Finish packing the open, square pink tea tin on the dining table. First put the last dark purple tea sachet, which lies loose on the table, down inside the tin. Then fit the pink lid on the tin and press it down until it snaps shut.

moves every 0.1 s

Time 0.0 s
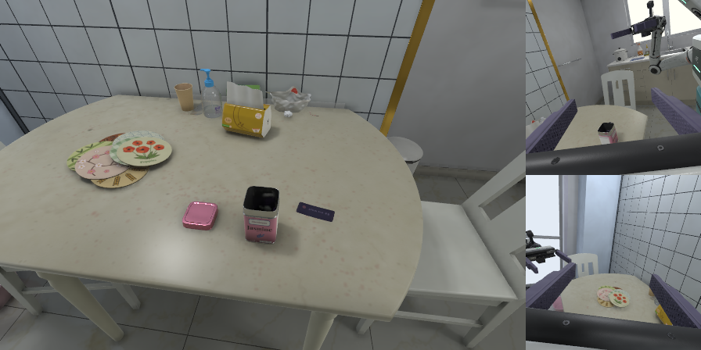C541 R516495310419507558559501581128e604557277 L427525305596507526525507404128e374574236

hold
R500507504498501499500
R501519511495503498500
R502532519491505497500
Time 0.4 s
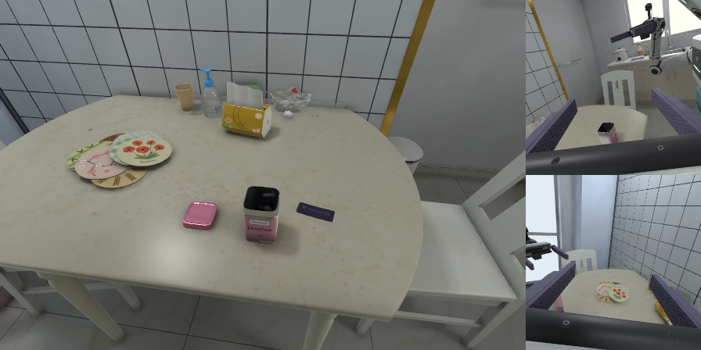C541 R516500314421512560561504579128e604558276 L427525305596507526525507404128e374574236

R503542524488507496496
R504547527486508496500
R505549527486509496494
R507549527486510495500
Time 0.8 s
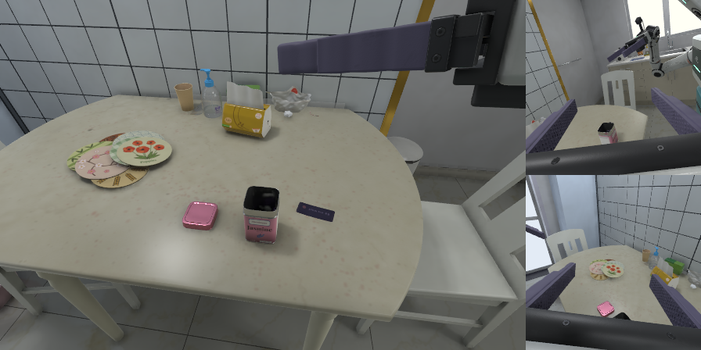C541 R517521325430529565571515569122e605563273 L427525305596507526525507404128e374574236

R508548527486510494500
R509548527487511494500e496508499
R510549527487512494500
R510548525487512494500
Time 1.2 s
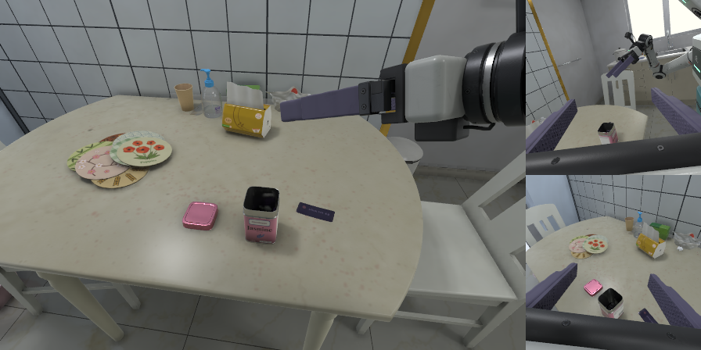C541 R521542337445548568583521552122e604567273 L427525305596507526525507404128e374575236

R510548525488512494496
R511548524489512494500
R511548523489512494500
R511547523489513494500
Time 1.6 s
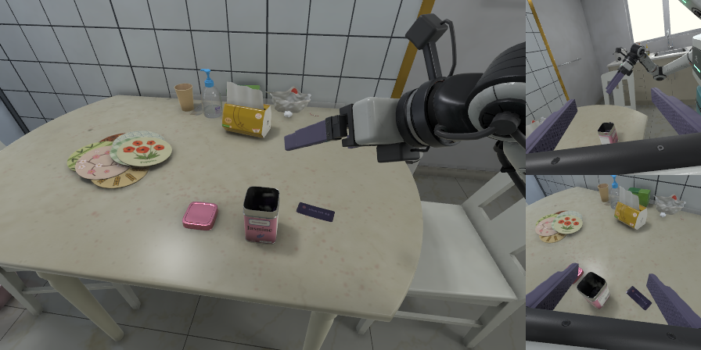C541 R526563347462564567592520533118e601569273 L427525305596507526525507404128e374575236

R511548523489513494497
R512548522490513493500
R511548520491513493500
R511548520491514493500
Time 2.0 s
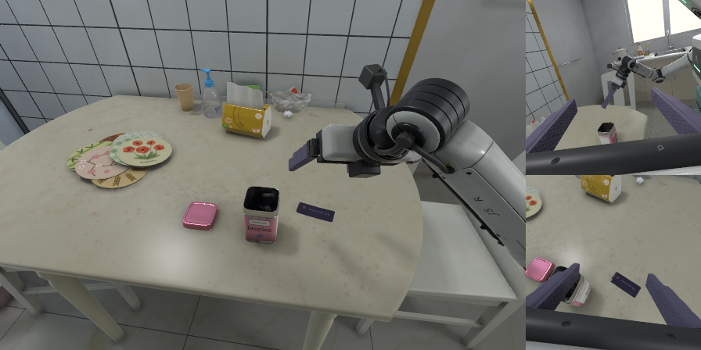C541 R531584357482577561598514511115e595571276 L427525305596507526525507404128e374575236

R510549519491514493500
R510548519492513493500
R509547518492512493497e480500509
R507540515493510494500e484496509
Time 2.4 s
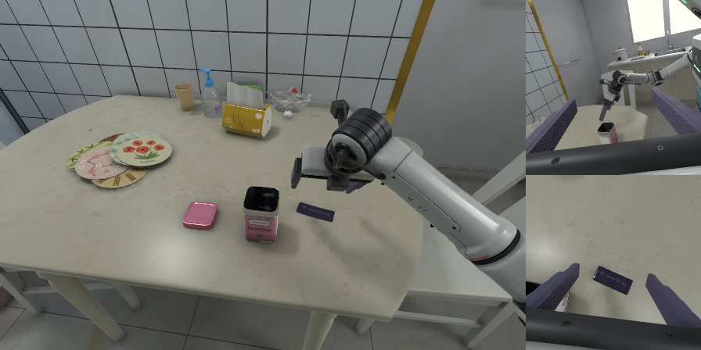C541 R535605365502585552600503491115e586572280 L427525305596507526525507404128e374574236

R505530511496508496500e489494508
R503517506498505498500e494495505
R502506502
hold
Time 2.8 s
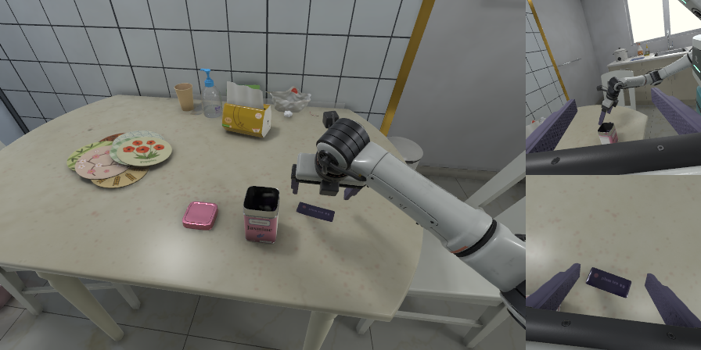C541 R536611367508587550599500485112e583570282 L427525305596507526525507404128e374574236

R500500500500500500500
hold
hold
R500502500
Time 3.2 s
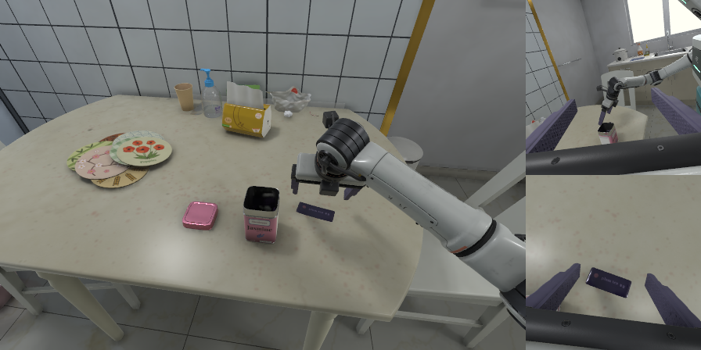C541 R536611367508587550599500484112e583570282 L427525305596507526525507404128e374574236

R499509500
R498518501500501500500
R498526501e500502499
R498529501500501500500e501501499
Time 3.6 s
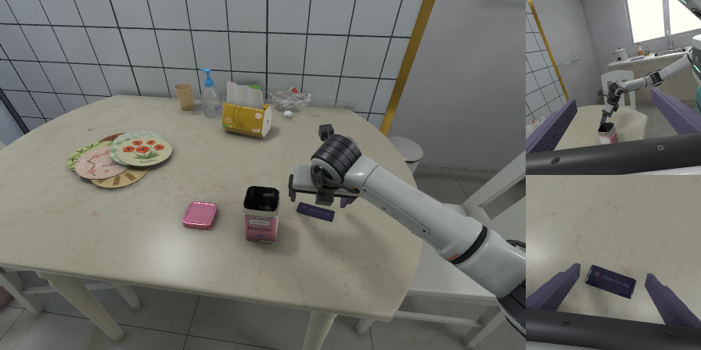C541 R535619367508587549599500484112e582571281 L427525305596507526525507404128e374574236

R499524501
R499517500
R500508500
hold
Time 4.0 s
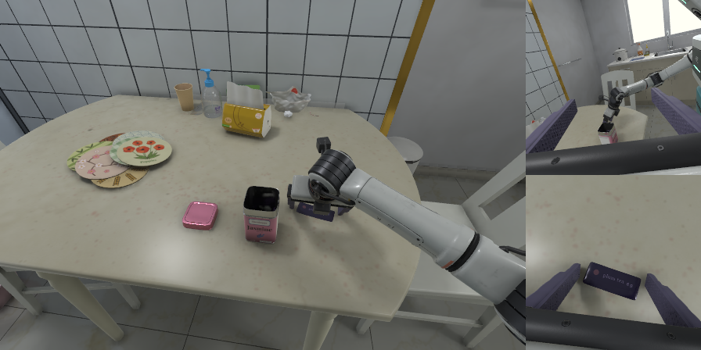C541 R535626368509586549599500483112e582573281 L427525305596507526525507404128e374574236

hold
R500501500500500500460
R500501500500500500460
R500501500500500500460
hold
R500501500500500500460
R499501500500500500490
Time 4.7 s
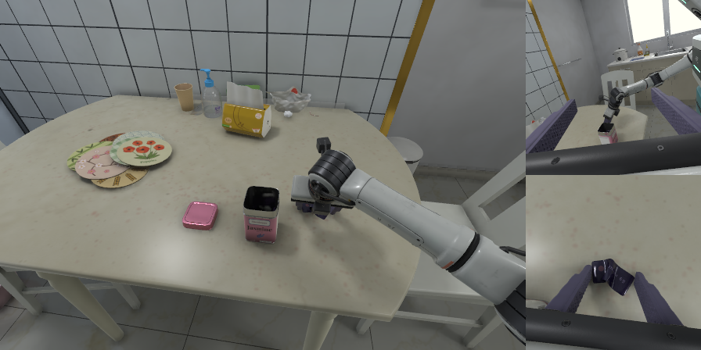C541 R535626368509586550599500483072e582573281 L427525305596507526525507404128e374574236

R500501500500500500490
R500501500500500500490
R500501501500500500490
R499501501500500500490
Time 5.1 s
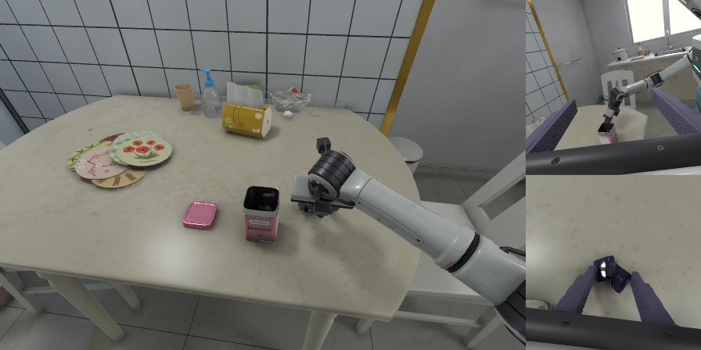C541 R535626368509586550599500483054e582573281 L427525305596507526525507404128e374574236

R501501501500500500490
R501501501500500500490
R501501501500500500490
hold
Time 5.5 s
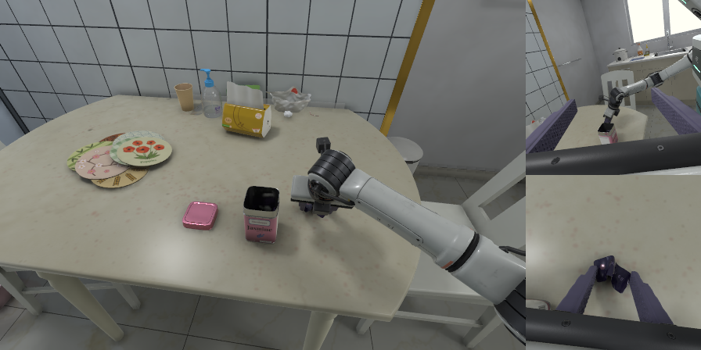C541 R535626368509587549599500483058e582573281 L427525305596507526525507404128e374574236

R500501501500500500490
R500501500500500500490
R500501500500500500490
R500501500500500500490
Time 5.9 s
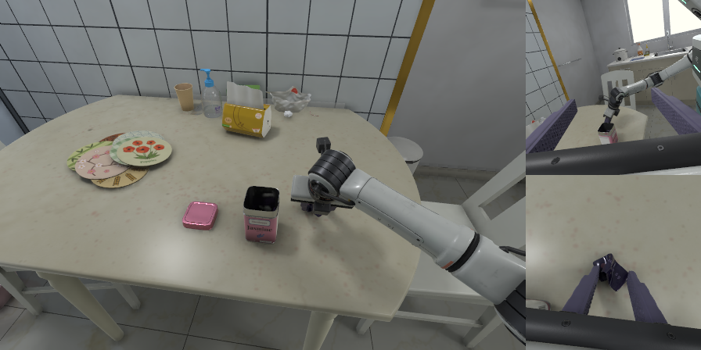C541 R535626368509586550599500483048e582573281 L427525305596507526525507404128e374574236

R500501500500500500490
R501501500500500500490
R501501500500500500490
R500501501500500500490
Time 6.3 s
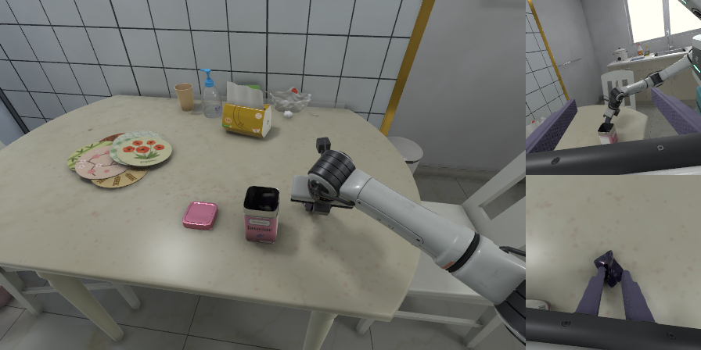C541 R535626368509586550599500483028e582573281 L427525305596507526525507404128e374574236

R500501501500500500490
R500501501500500500490
R501501501500500500490
R500501500500500500491
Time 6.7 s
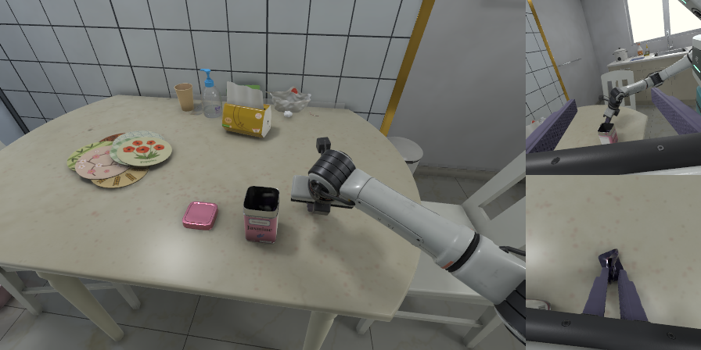C541 R535626368509586550599500483017e582573281 L427525305596507526525507404128e374574236

hold
R500501500500500500497
hold
R500501500500500500506
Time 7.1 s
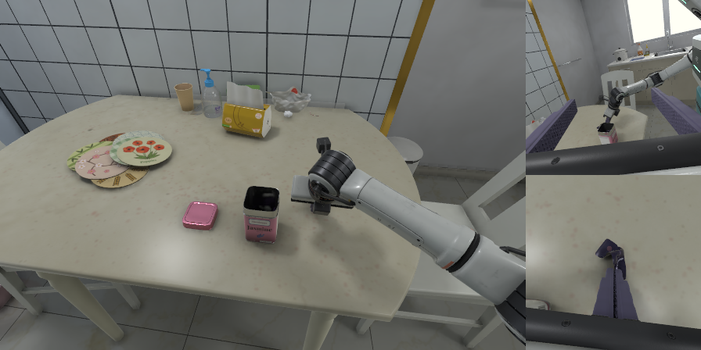C541 R535626368509586550599500483002e582573281 L427525305596507526525507404128e374574236

hold
hold
hold
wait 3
R500501501499500500495
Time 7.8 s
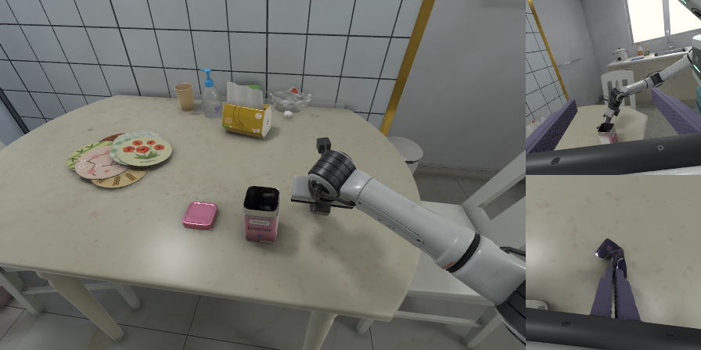C541 R535626368509586550599500483006e582573281 L427525305596507526525507404128e374574236

R500500501
hold
hold
hold
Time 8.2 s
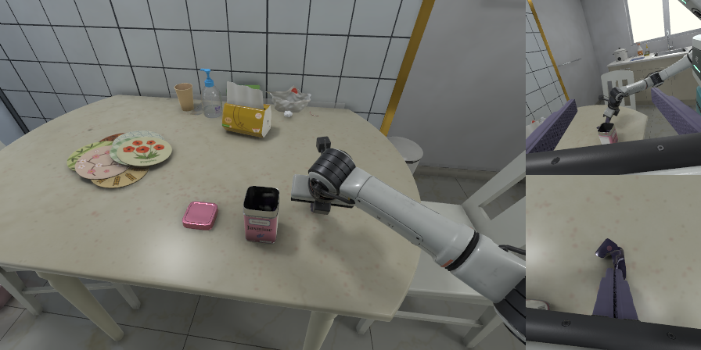C541 R535626368509587549599500483002e582572281 L427525305596507526525507404128e374574236

hold
hold
R499488500
R498474499
R497453499
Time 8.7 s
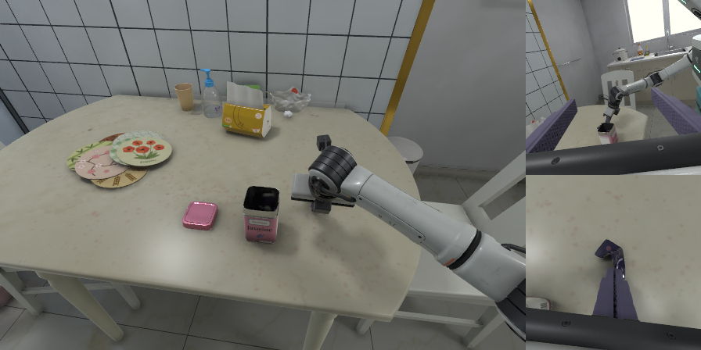C541 R535624367509587548599499483002e582572281 L427525305596507526525507404128e374574236

R500504502501500500500
hold
hold
hold
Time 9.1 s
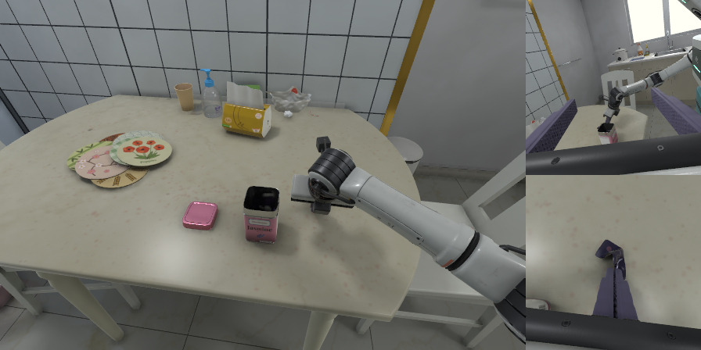C541 R535626367509587549599500483002e582572281 L427525305596507526525507404128e374574236

hold
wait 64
R500498500
R500497500
R500496500
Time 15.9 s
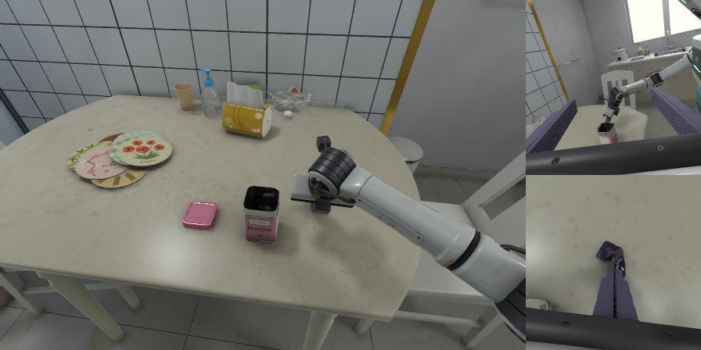C541 R535625367509587549599500483002e582572281 L427525305596507526525507404128e374574236

R500497500
hold
R500499500
hold
hold
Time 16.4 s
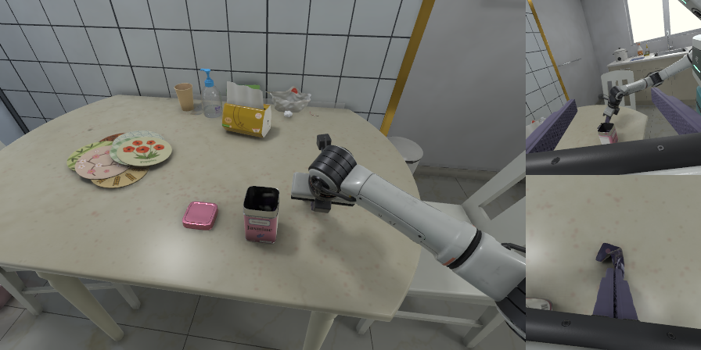C541 R535624367509587549599500483002e582572281 L427525305596507526525507404128e374574236

hold
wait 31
R500493500
R500485500
R500476501499500500500
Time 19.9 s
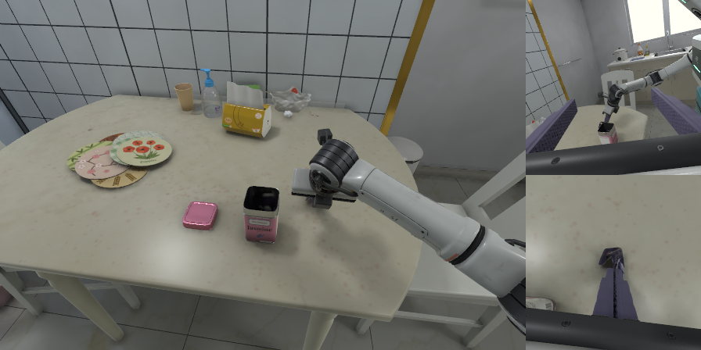C541 R535620367509587548599500483002e582571282 L427525305596507526525507404128e374574236

R500470500
R498462499
R498457499499499500500
R498454500498499500500
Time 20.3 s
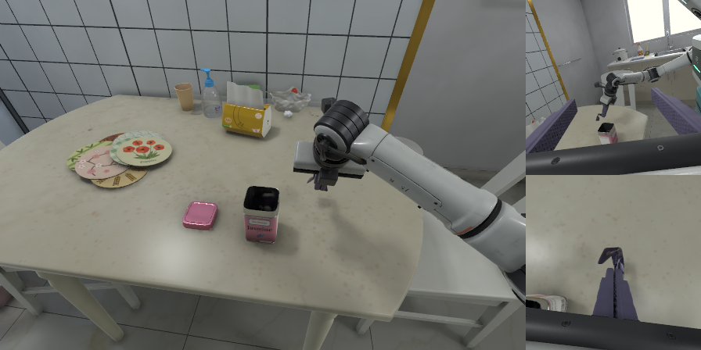C541 R535603367508588547599499484002e583564285 L427525305596507526525507404128e374574236

R497454499498499500500
R494455498498500501500
R491457496498500501500
R485460494498499500500e490472509
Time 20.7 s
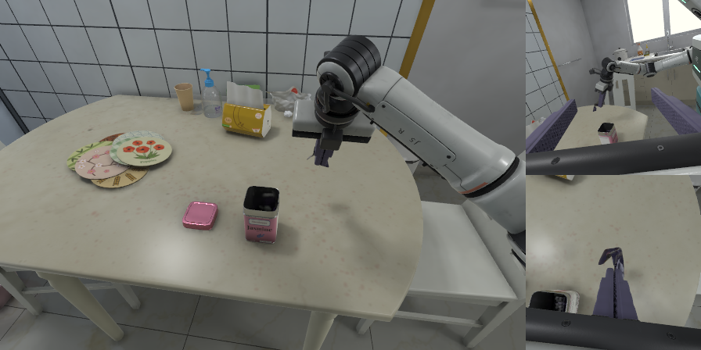C541 R531584366507589545599500485002e580553289 L427525305596507526525507404128e374574236

R480464492498499500500e487470509
R474470490498499500500
R469476489498499501500e481478506
R470484489498499500500e481480505
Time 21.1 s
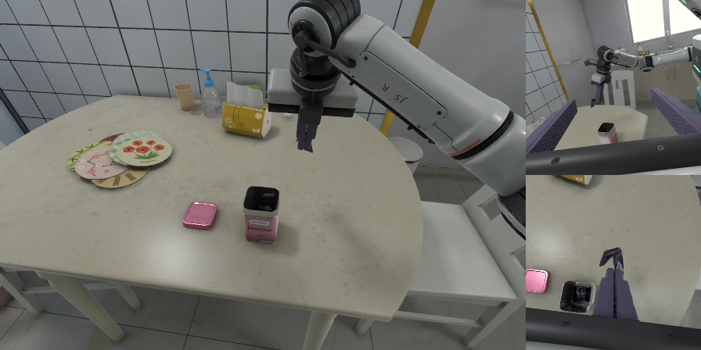C541 R520571361506590542599500486002e573542292 L427525305596507526525507404128e374574236

R475491490e484487503
R485497494e492495501
R495499498500500501500
R500500500
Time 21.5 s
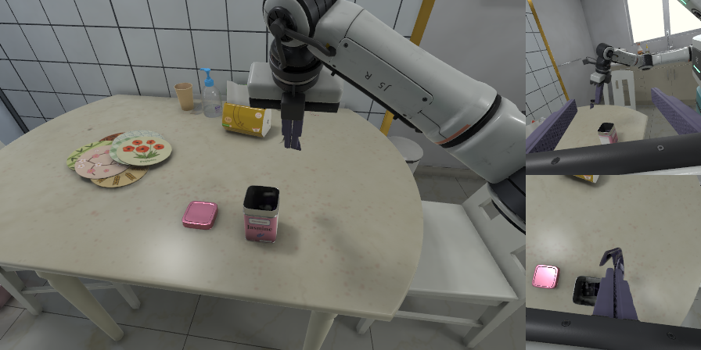C541 R514569359506591542599500486002e568538293 L427525305596507526525507404128e374574236

hold
hold
hold
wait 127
R492505493495500501500
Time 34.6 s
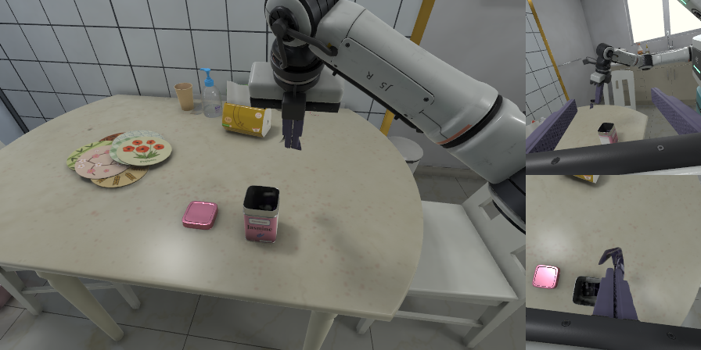C541 R515569359506591542599500486002e569538293 L427525305596507526525507404128e374574237

R483510485490499501500e484495502
R476514479486499501500e481488502
R474516477485500502500e480487501 Le500499500
R476520479487500503500e482498501
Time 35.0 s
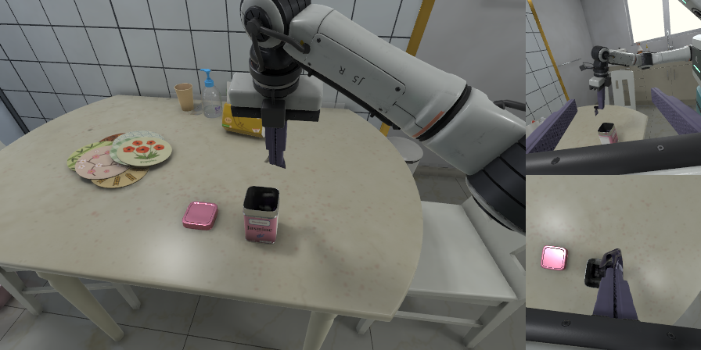C541 R506576351504597524599499487002e561535294 L427525305596507526525507404128e374574236

R482524484489500502500e487503500
R490528491493500501500e496506499
R496529496e502508500
R499530499e504513500
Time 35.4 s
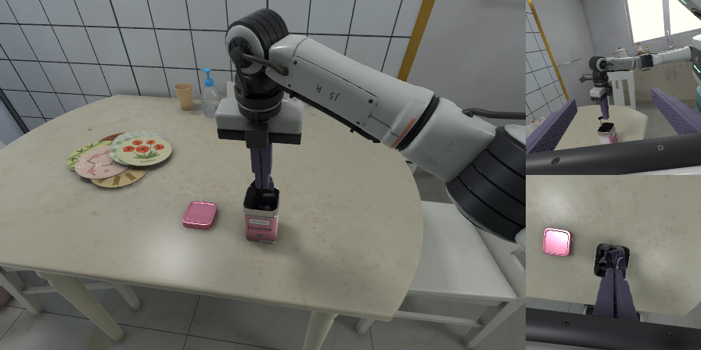C541 R501587346502599513599499487002e558537294 L427525305596507526525507404128e374574236

R500529500e504516499
R500527501e502515499
R500526502e500514499
R499524502
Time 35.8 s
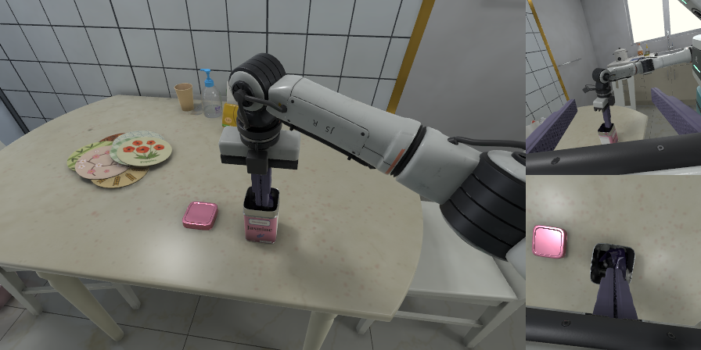C541 R500599347502599513599500487002e559543293 L427525305596507526525508404128e374574236

R499523503
R500520504
R500518503
R500512501
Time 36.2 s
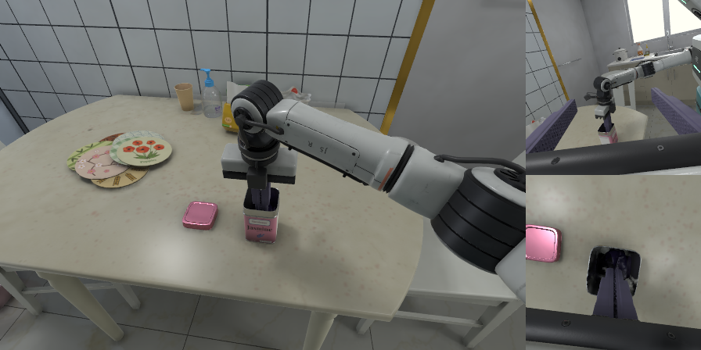C541 R500607348502599513599499487002e558548293 L427525305596507526525507404128e374574236

hold
hold
hold
hold
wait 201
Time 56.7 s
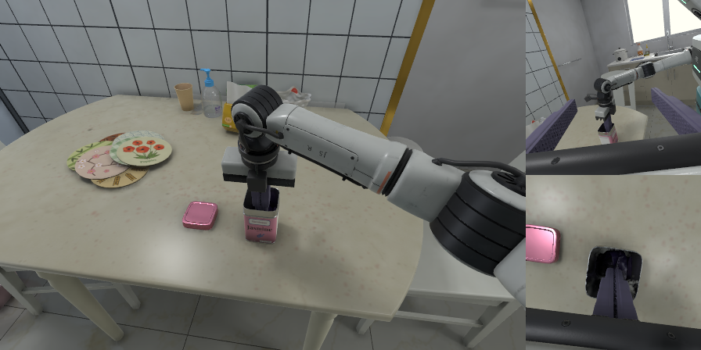C541 R500609348502599513599500487002e558548293 L427525305596507526525507404128e374574236

R500500500500500500518 L505511503497496501500
L511524507494492502500
L515534511492489502500
L518539514490487503496
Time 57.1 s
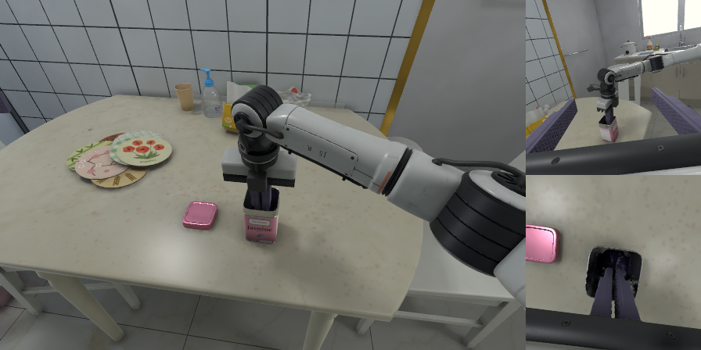C541 R500609348502599513599500487016e558548293 L431534308593511535535501406128e377579231

L519542515489486504500
R500498500 L518542516489486505495
R500487501 L517542517489486505500
R499474501 L517541519489486506500e499495483
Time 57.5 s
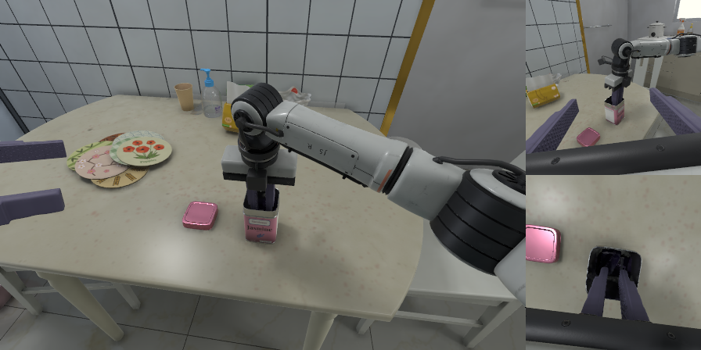C541 R500607348502599513599500487020e558547293 L439552315583524551554489417123e381583222

R500463501 L516540520489486506500e494489488
R504460499501499500510 L515540520489486506497
R517464494503498500500 L515540521489487507500
R531471488505497500521 L515538523489487508500
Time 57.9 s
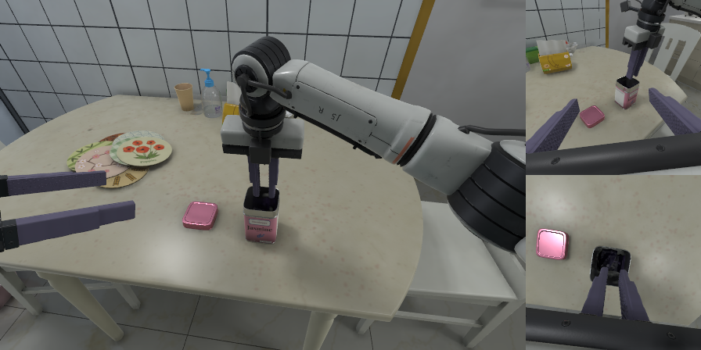C541 R503591347502599516599500489020e562539294 L446570324568540561571482432120e377578220

R541479484507496500500 L514537524489487508500
R544485482507495500533 L513535524490487508497
R536491485506496500500 L509527520492490506500
R526494489504497499500 L506518515494493505500e488468532
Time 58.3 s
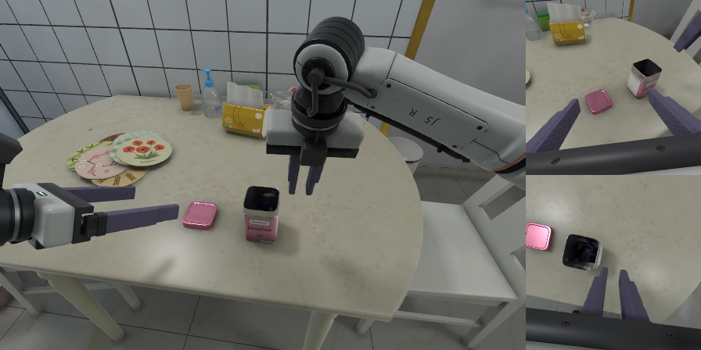C541 R520584341500596527600502495030e584540290 L452584333553556564583482448117e369565234

R520496491503498499500 L504515512495494504500e491466530
R520495492503498499500 L503515511495494504500e496477528
R522495492503498500511 L503515513495494504500e505504526
R525493490504497500500 L503517516494493505500e518535528
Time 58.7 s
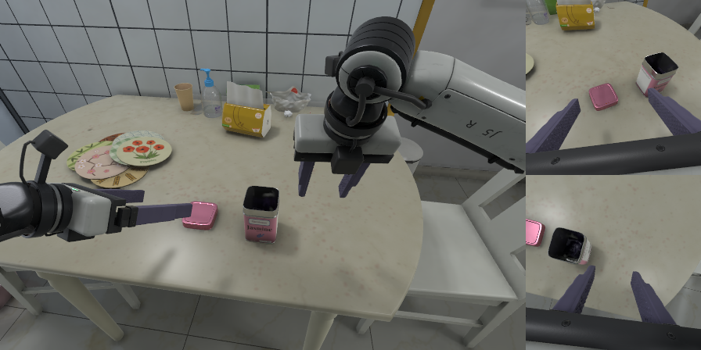C541 R529581337500595532600501498064e595540286 L454591338543563564589483457117e368557246

R528492488505497500500 L506520517493493506500e528547532
R532492486505497499511 L509522519493493506497
R538490484506496499500 L509525524491491508500
R540489483507495500505 L510528528490489509500
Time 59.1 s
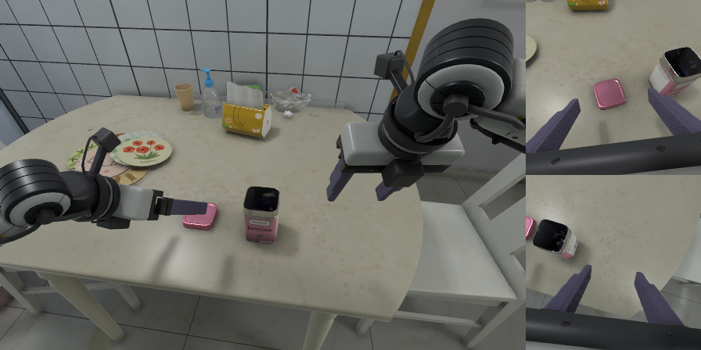C541 R543577331498591541600500504075e610540276 L457601347529574560594488470117e382575262

R535491486506496500500 L510527530490489510500
R524494490504498499500 L508525529490490510500
R512497495501499499500 L506519523492492508500
L504512516494495506500
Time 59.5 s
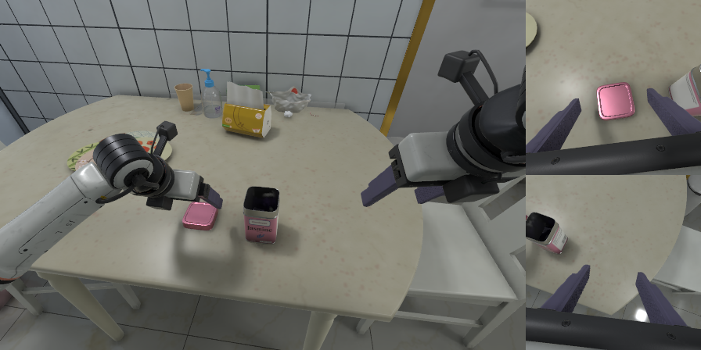C541 R554575327497588547600500508080e621540265 L460610358511584552599497483114e400581279

L502506508
L501502502500499500497
L499500500501499500497
L499499500500500500500
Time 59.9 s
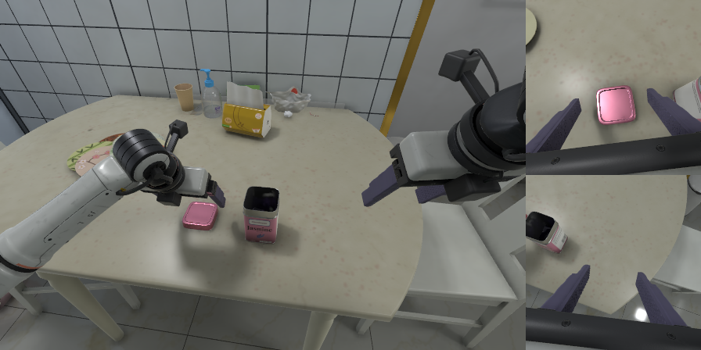C541 R554574327497589546600500508080e621540265 L461613361506587550599500487114e403581282

R500500500
hold
hold
L500509501500500500496
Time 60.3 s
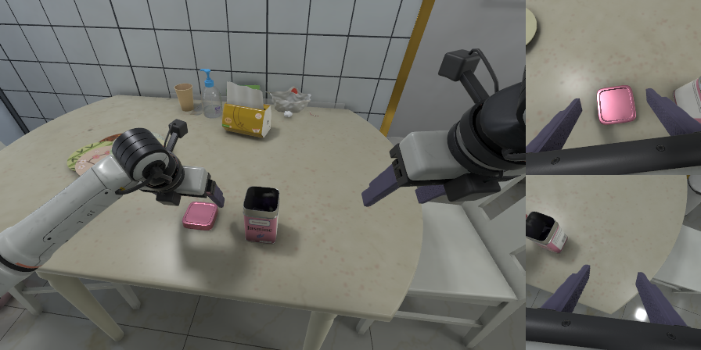C541 R554574327497589546600500508080e620540265 L461613361506587549599500487111e403581282

L501518501500500500491
L501524500
L501524499
L500520500
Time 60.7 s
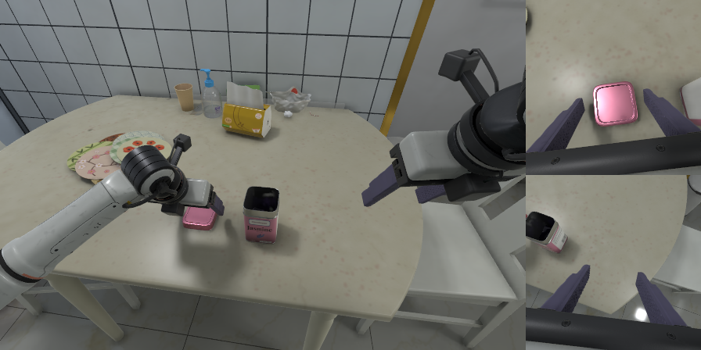C541 R554574327497589546600500508080e620540265 L461622361506587549599500487102e403583280

L500515500
L500508500
L500503500500500500497
hold
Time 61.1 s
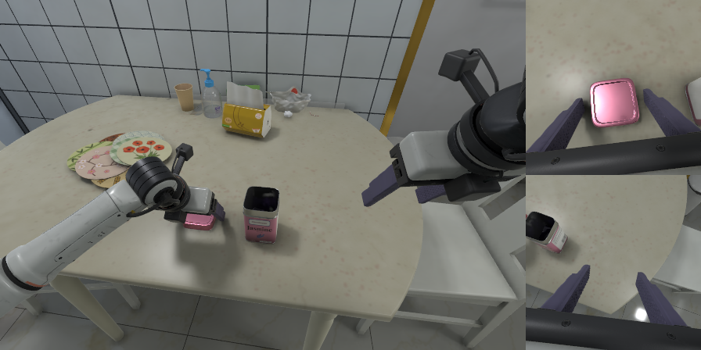C541 R554574327497589546600500508080e620540265 L461626361506587549599500487102e403585278

hold
L500500500500500500462
hold
hold
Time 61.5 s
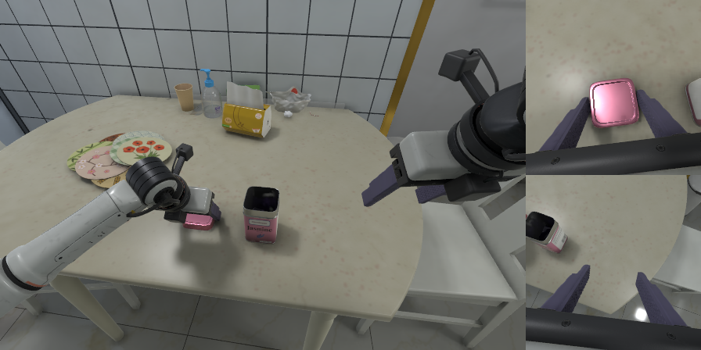C541 R554574327497589546600500508080e620540265 L461626361506587549599500487081e403585278

hold
hold
L502488499500500499500
L504474499499500498500
L506462498497500498500
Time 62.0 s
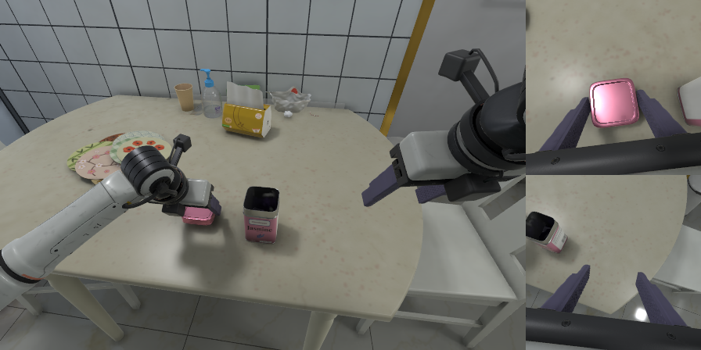C541 R554574327497589546600500508080e620540265 L462619361508587548599498487081e403583280

L510455497496500498500
L515453496495500497500
L520455496495500497500e513478526
L527462494496500497500e513472527
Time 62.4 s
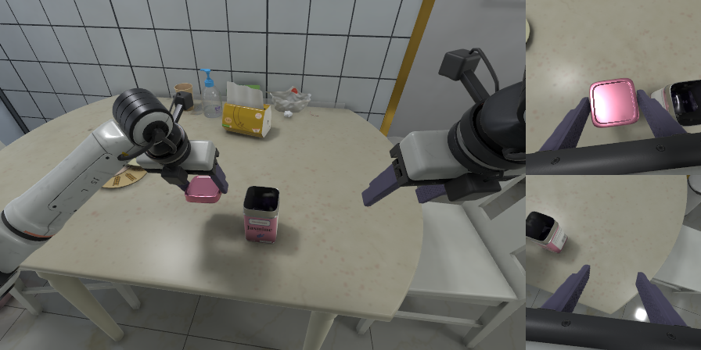C541 R554574327497589546600500508080e620540265 L469598359511590543599493487081e408575289

L532469493497500498500e516473524
L530479494497500498500e516479518
L524489495e511485512
L513497497499500499500e504492506
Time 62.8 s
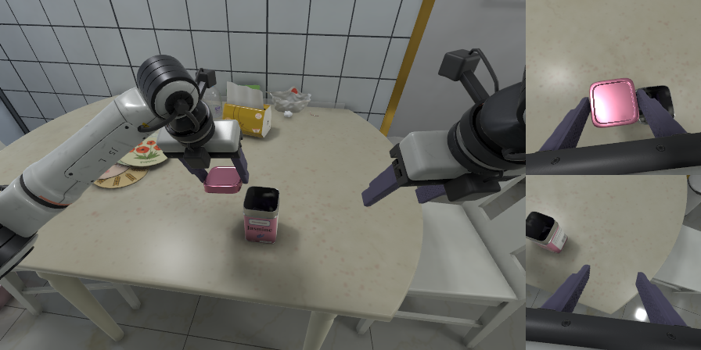C541 R554574327497589546600500508080e620540265 L481591357513591540599491488081e414566298

hold
hold
hold
L512501497
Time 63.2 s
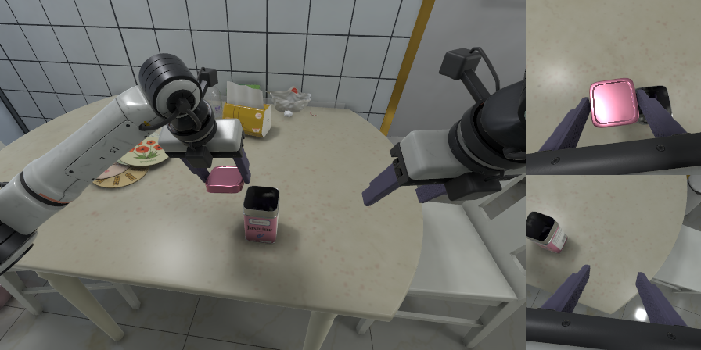C541 R554574327497589546600500508080e620540265 L482591357513591539599491488081e414565298

L525501494
L536502491e521492510
L540504490e523492510
L530509492
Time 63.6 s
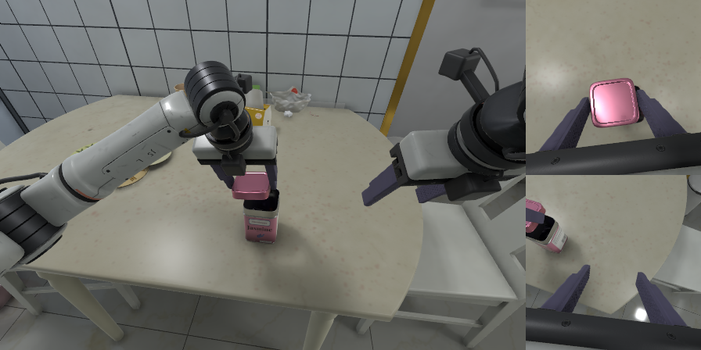C541 R554574327497589546600500508080e620540266 L497592353513591540599491488081e423563302

L516514495
L506513498
L503507498
L503502497
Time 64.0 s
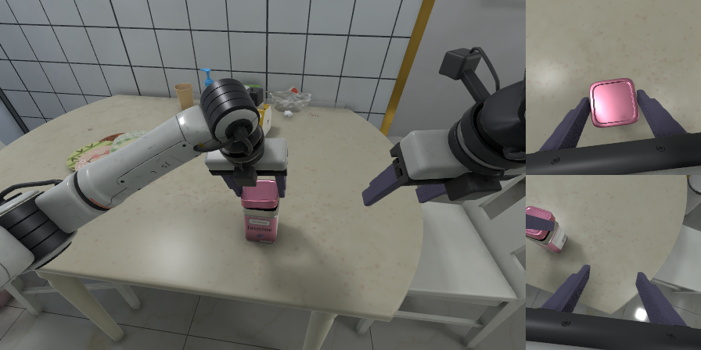C541 R554574327497589546600500508080e620540265 L500597352513591540599491488081e426565302

L504501495
L502502496503500502500
L501503498506500504500e500495502
L501504499507501505500
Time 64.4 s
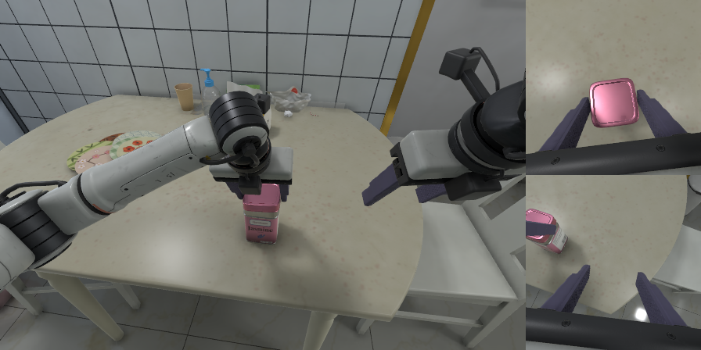C541 R554574327497589546600500508080e620540265 L501598351509589545599496488081e426565302

L501504499506501505500e501493503
L500507500504500503500e500497501
L500509500e499501499
L499506500
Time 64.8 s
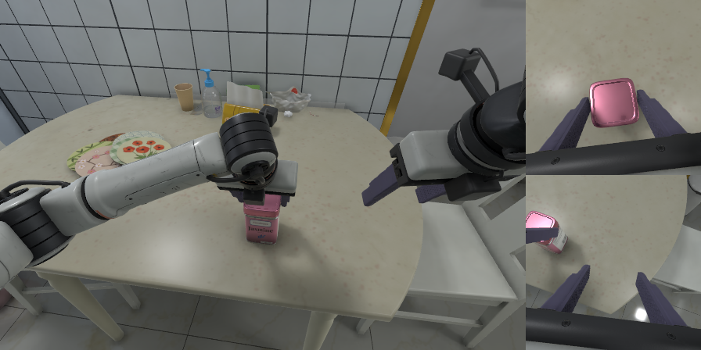C541 R554574327497589546600500508080e620540265 L501601351506587550599500487081e426564302

hold
hold
L500506500
L500512500
L500516500
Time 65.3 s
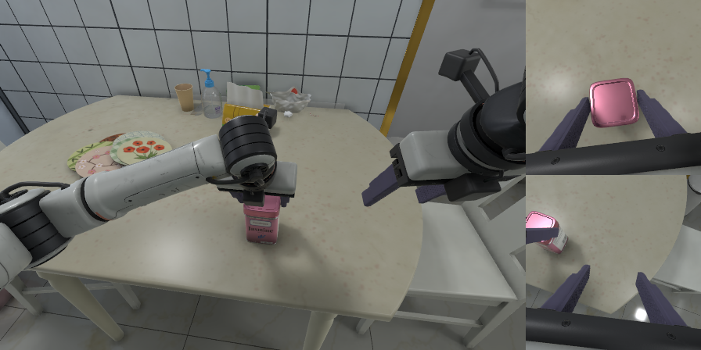C541 R554574327497589546600500508080e621540266 L501601351507586550599500487081e426565303

L500519500
L499520500
L499519500
L499513500
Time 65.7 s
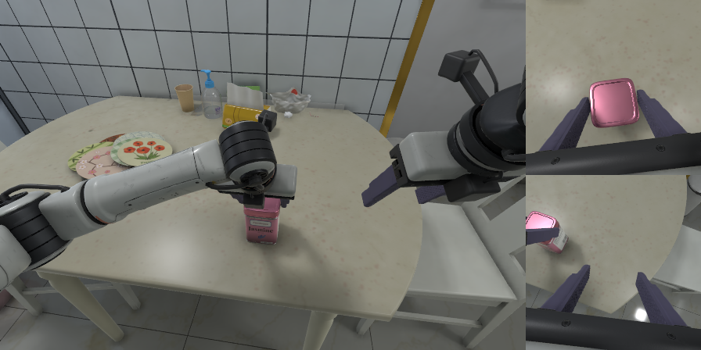C541 R554574327497588547600500508080e621540266 L501602352507585552599500487081e425565303

L500506500
L500500500
L500494500
L499493499
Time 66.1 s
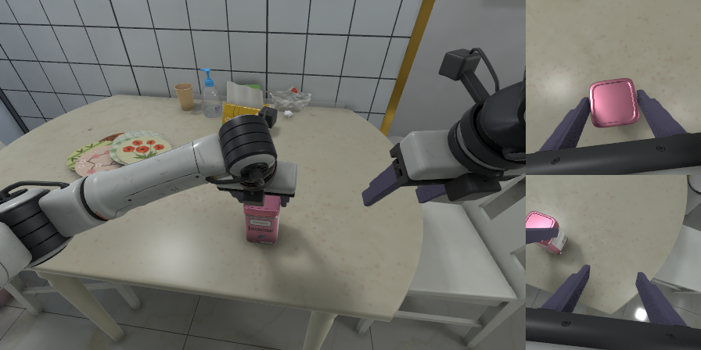C541 R554574327497589546600500508080e620540265 L501601351506587549599500487081e426564302

L500494500
hold
hold
hold
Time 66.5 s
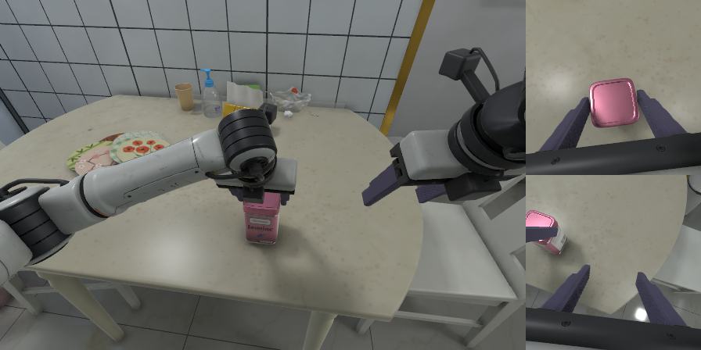C541 R554574327497589546600500508080e620540265 L501600351506587549599500487081e426563303

L500502500
L500505500500500500527
L500504500
hold
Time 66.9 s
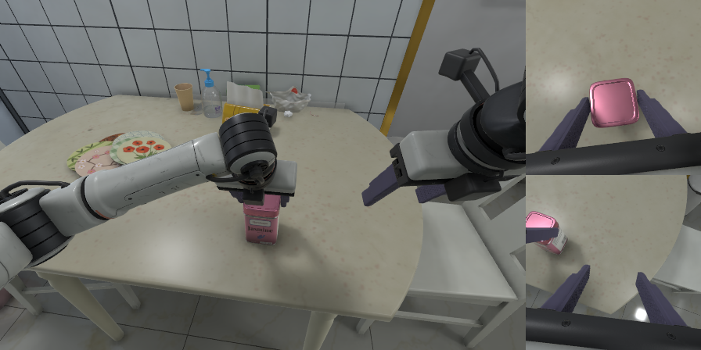C541 R554574327497589546600500508080e620540265 L501601351506587549599500487086e426564302

hold
hold
hold
L500499499
L499489497e499490504
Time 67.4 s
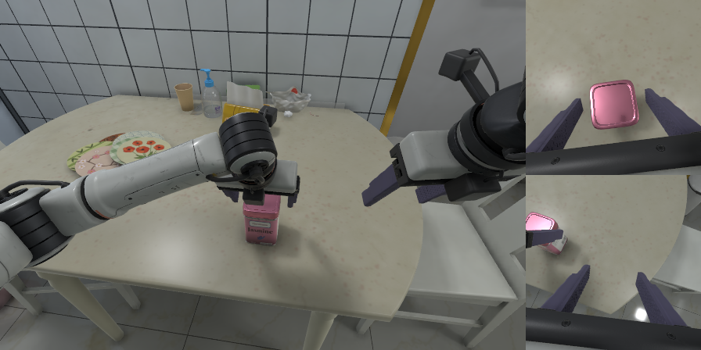C541 R554574327497589546600500508080e620540265 L501600350506587549599500487108e426564302

L499477493e498479507
L498466488e497470509
L498460482e496459510
L497459477e493454508
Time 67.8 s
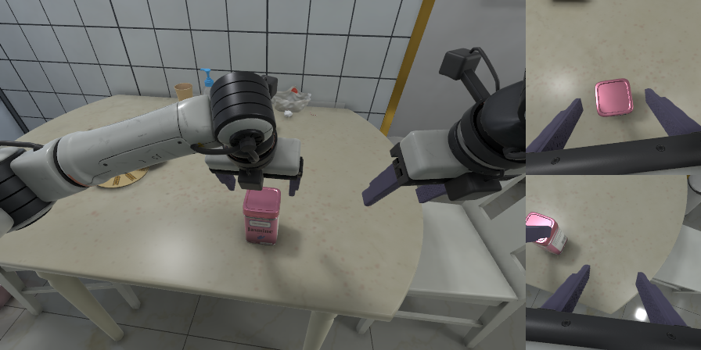C541 R554574327497589546600500508080e620540265 L500585344506587550599500487108e424551306

L496462475e493453505
L497471478e495458502
L498480485e497471500
Re499500500 L499489492e499484499
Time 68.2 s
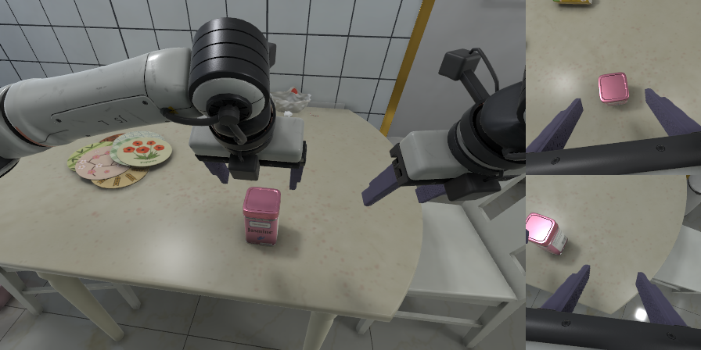C541 R554575327497589546600500508080e620541266 L499574336506587550599500487108e422535307

hold
hold
hold
hold
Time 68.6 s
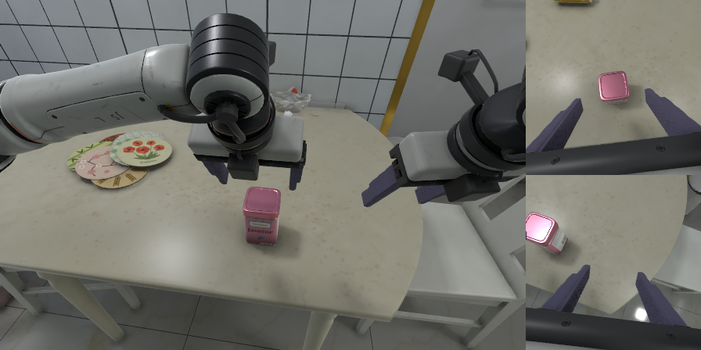C541 R554575327497589546600500508080e620541266 L499574336506587549599500487108e422533307

hold
hold
hold
hold
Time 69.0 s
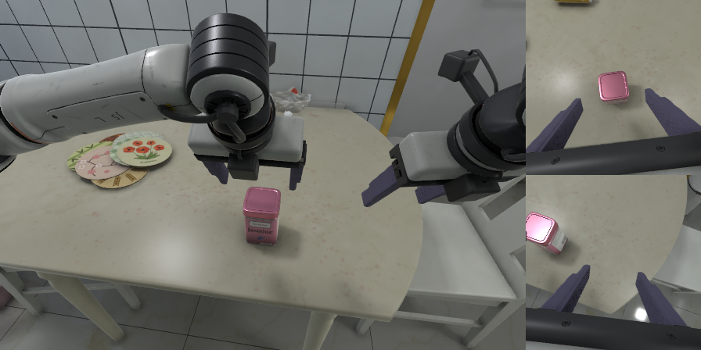C541 R554575327497589546600500508080e620541266 L499574336506587549599500487108e422533307

hold
hold
hold
hold
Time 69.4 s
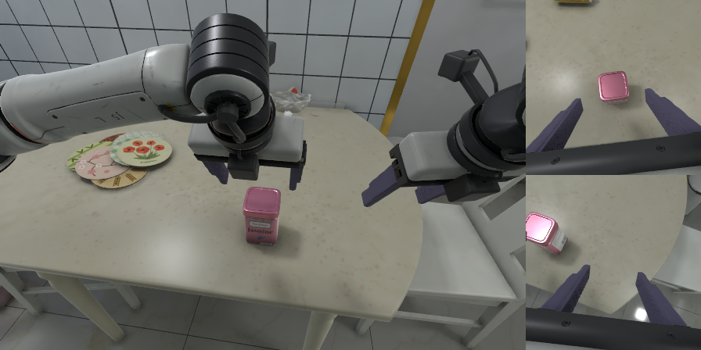C541 R554575327497589546600500508080e620541266 L499574336506587549599500487108e422533307

done
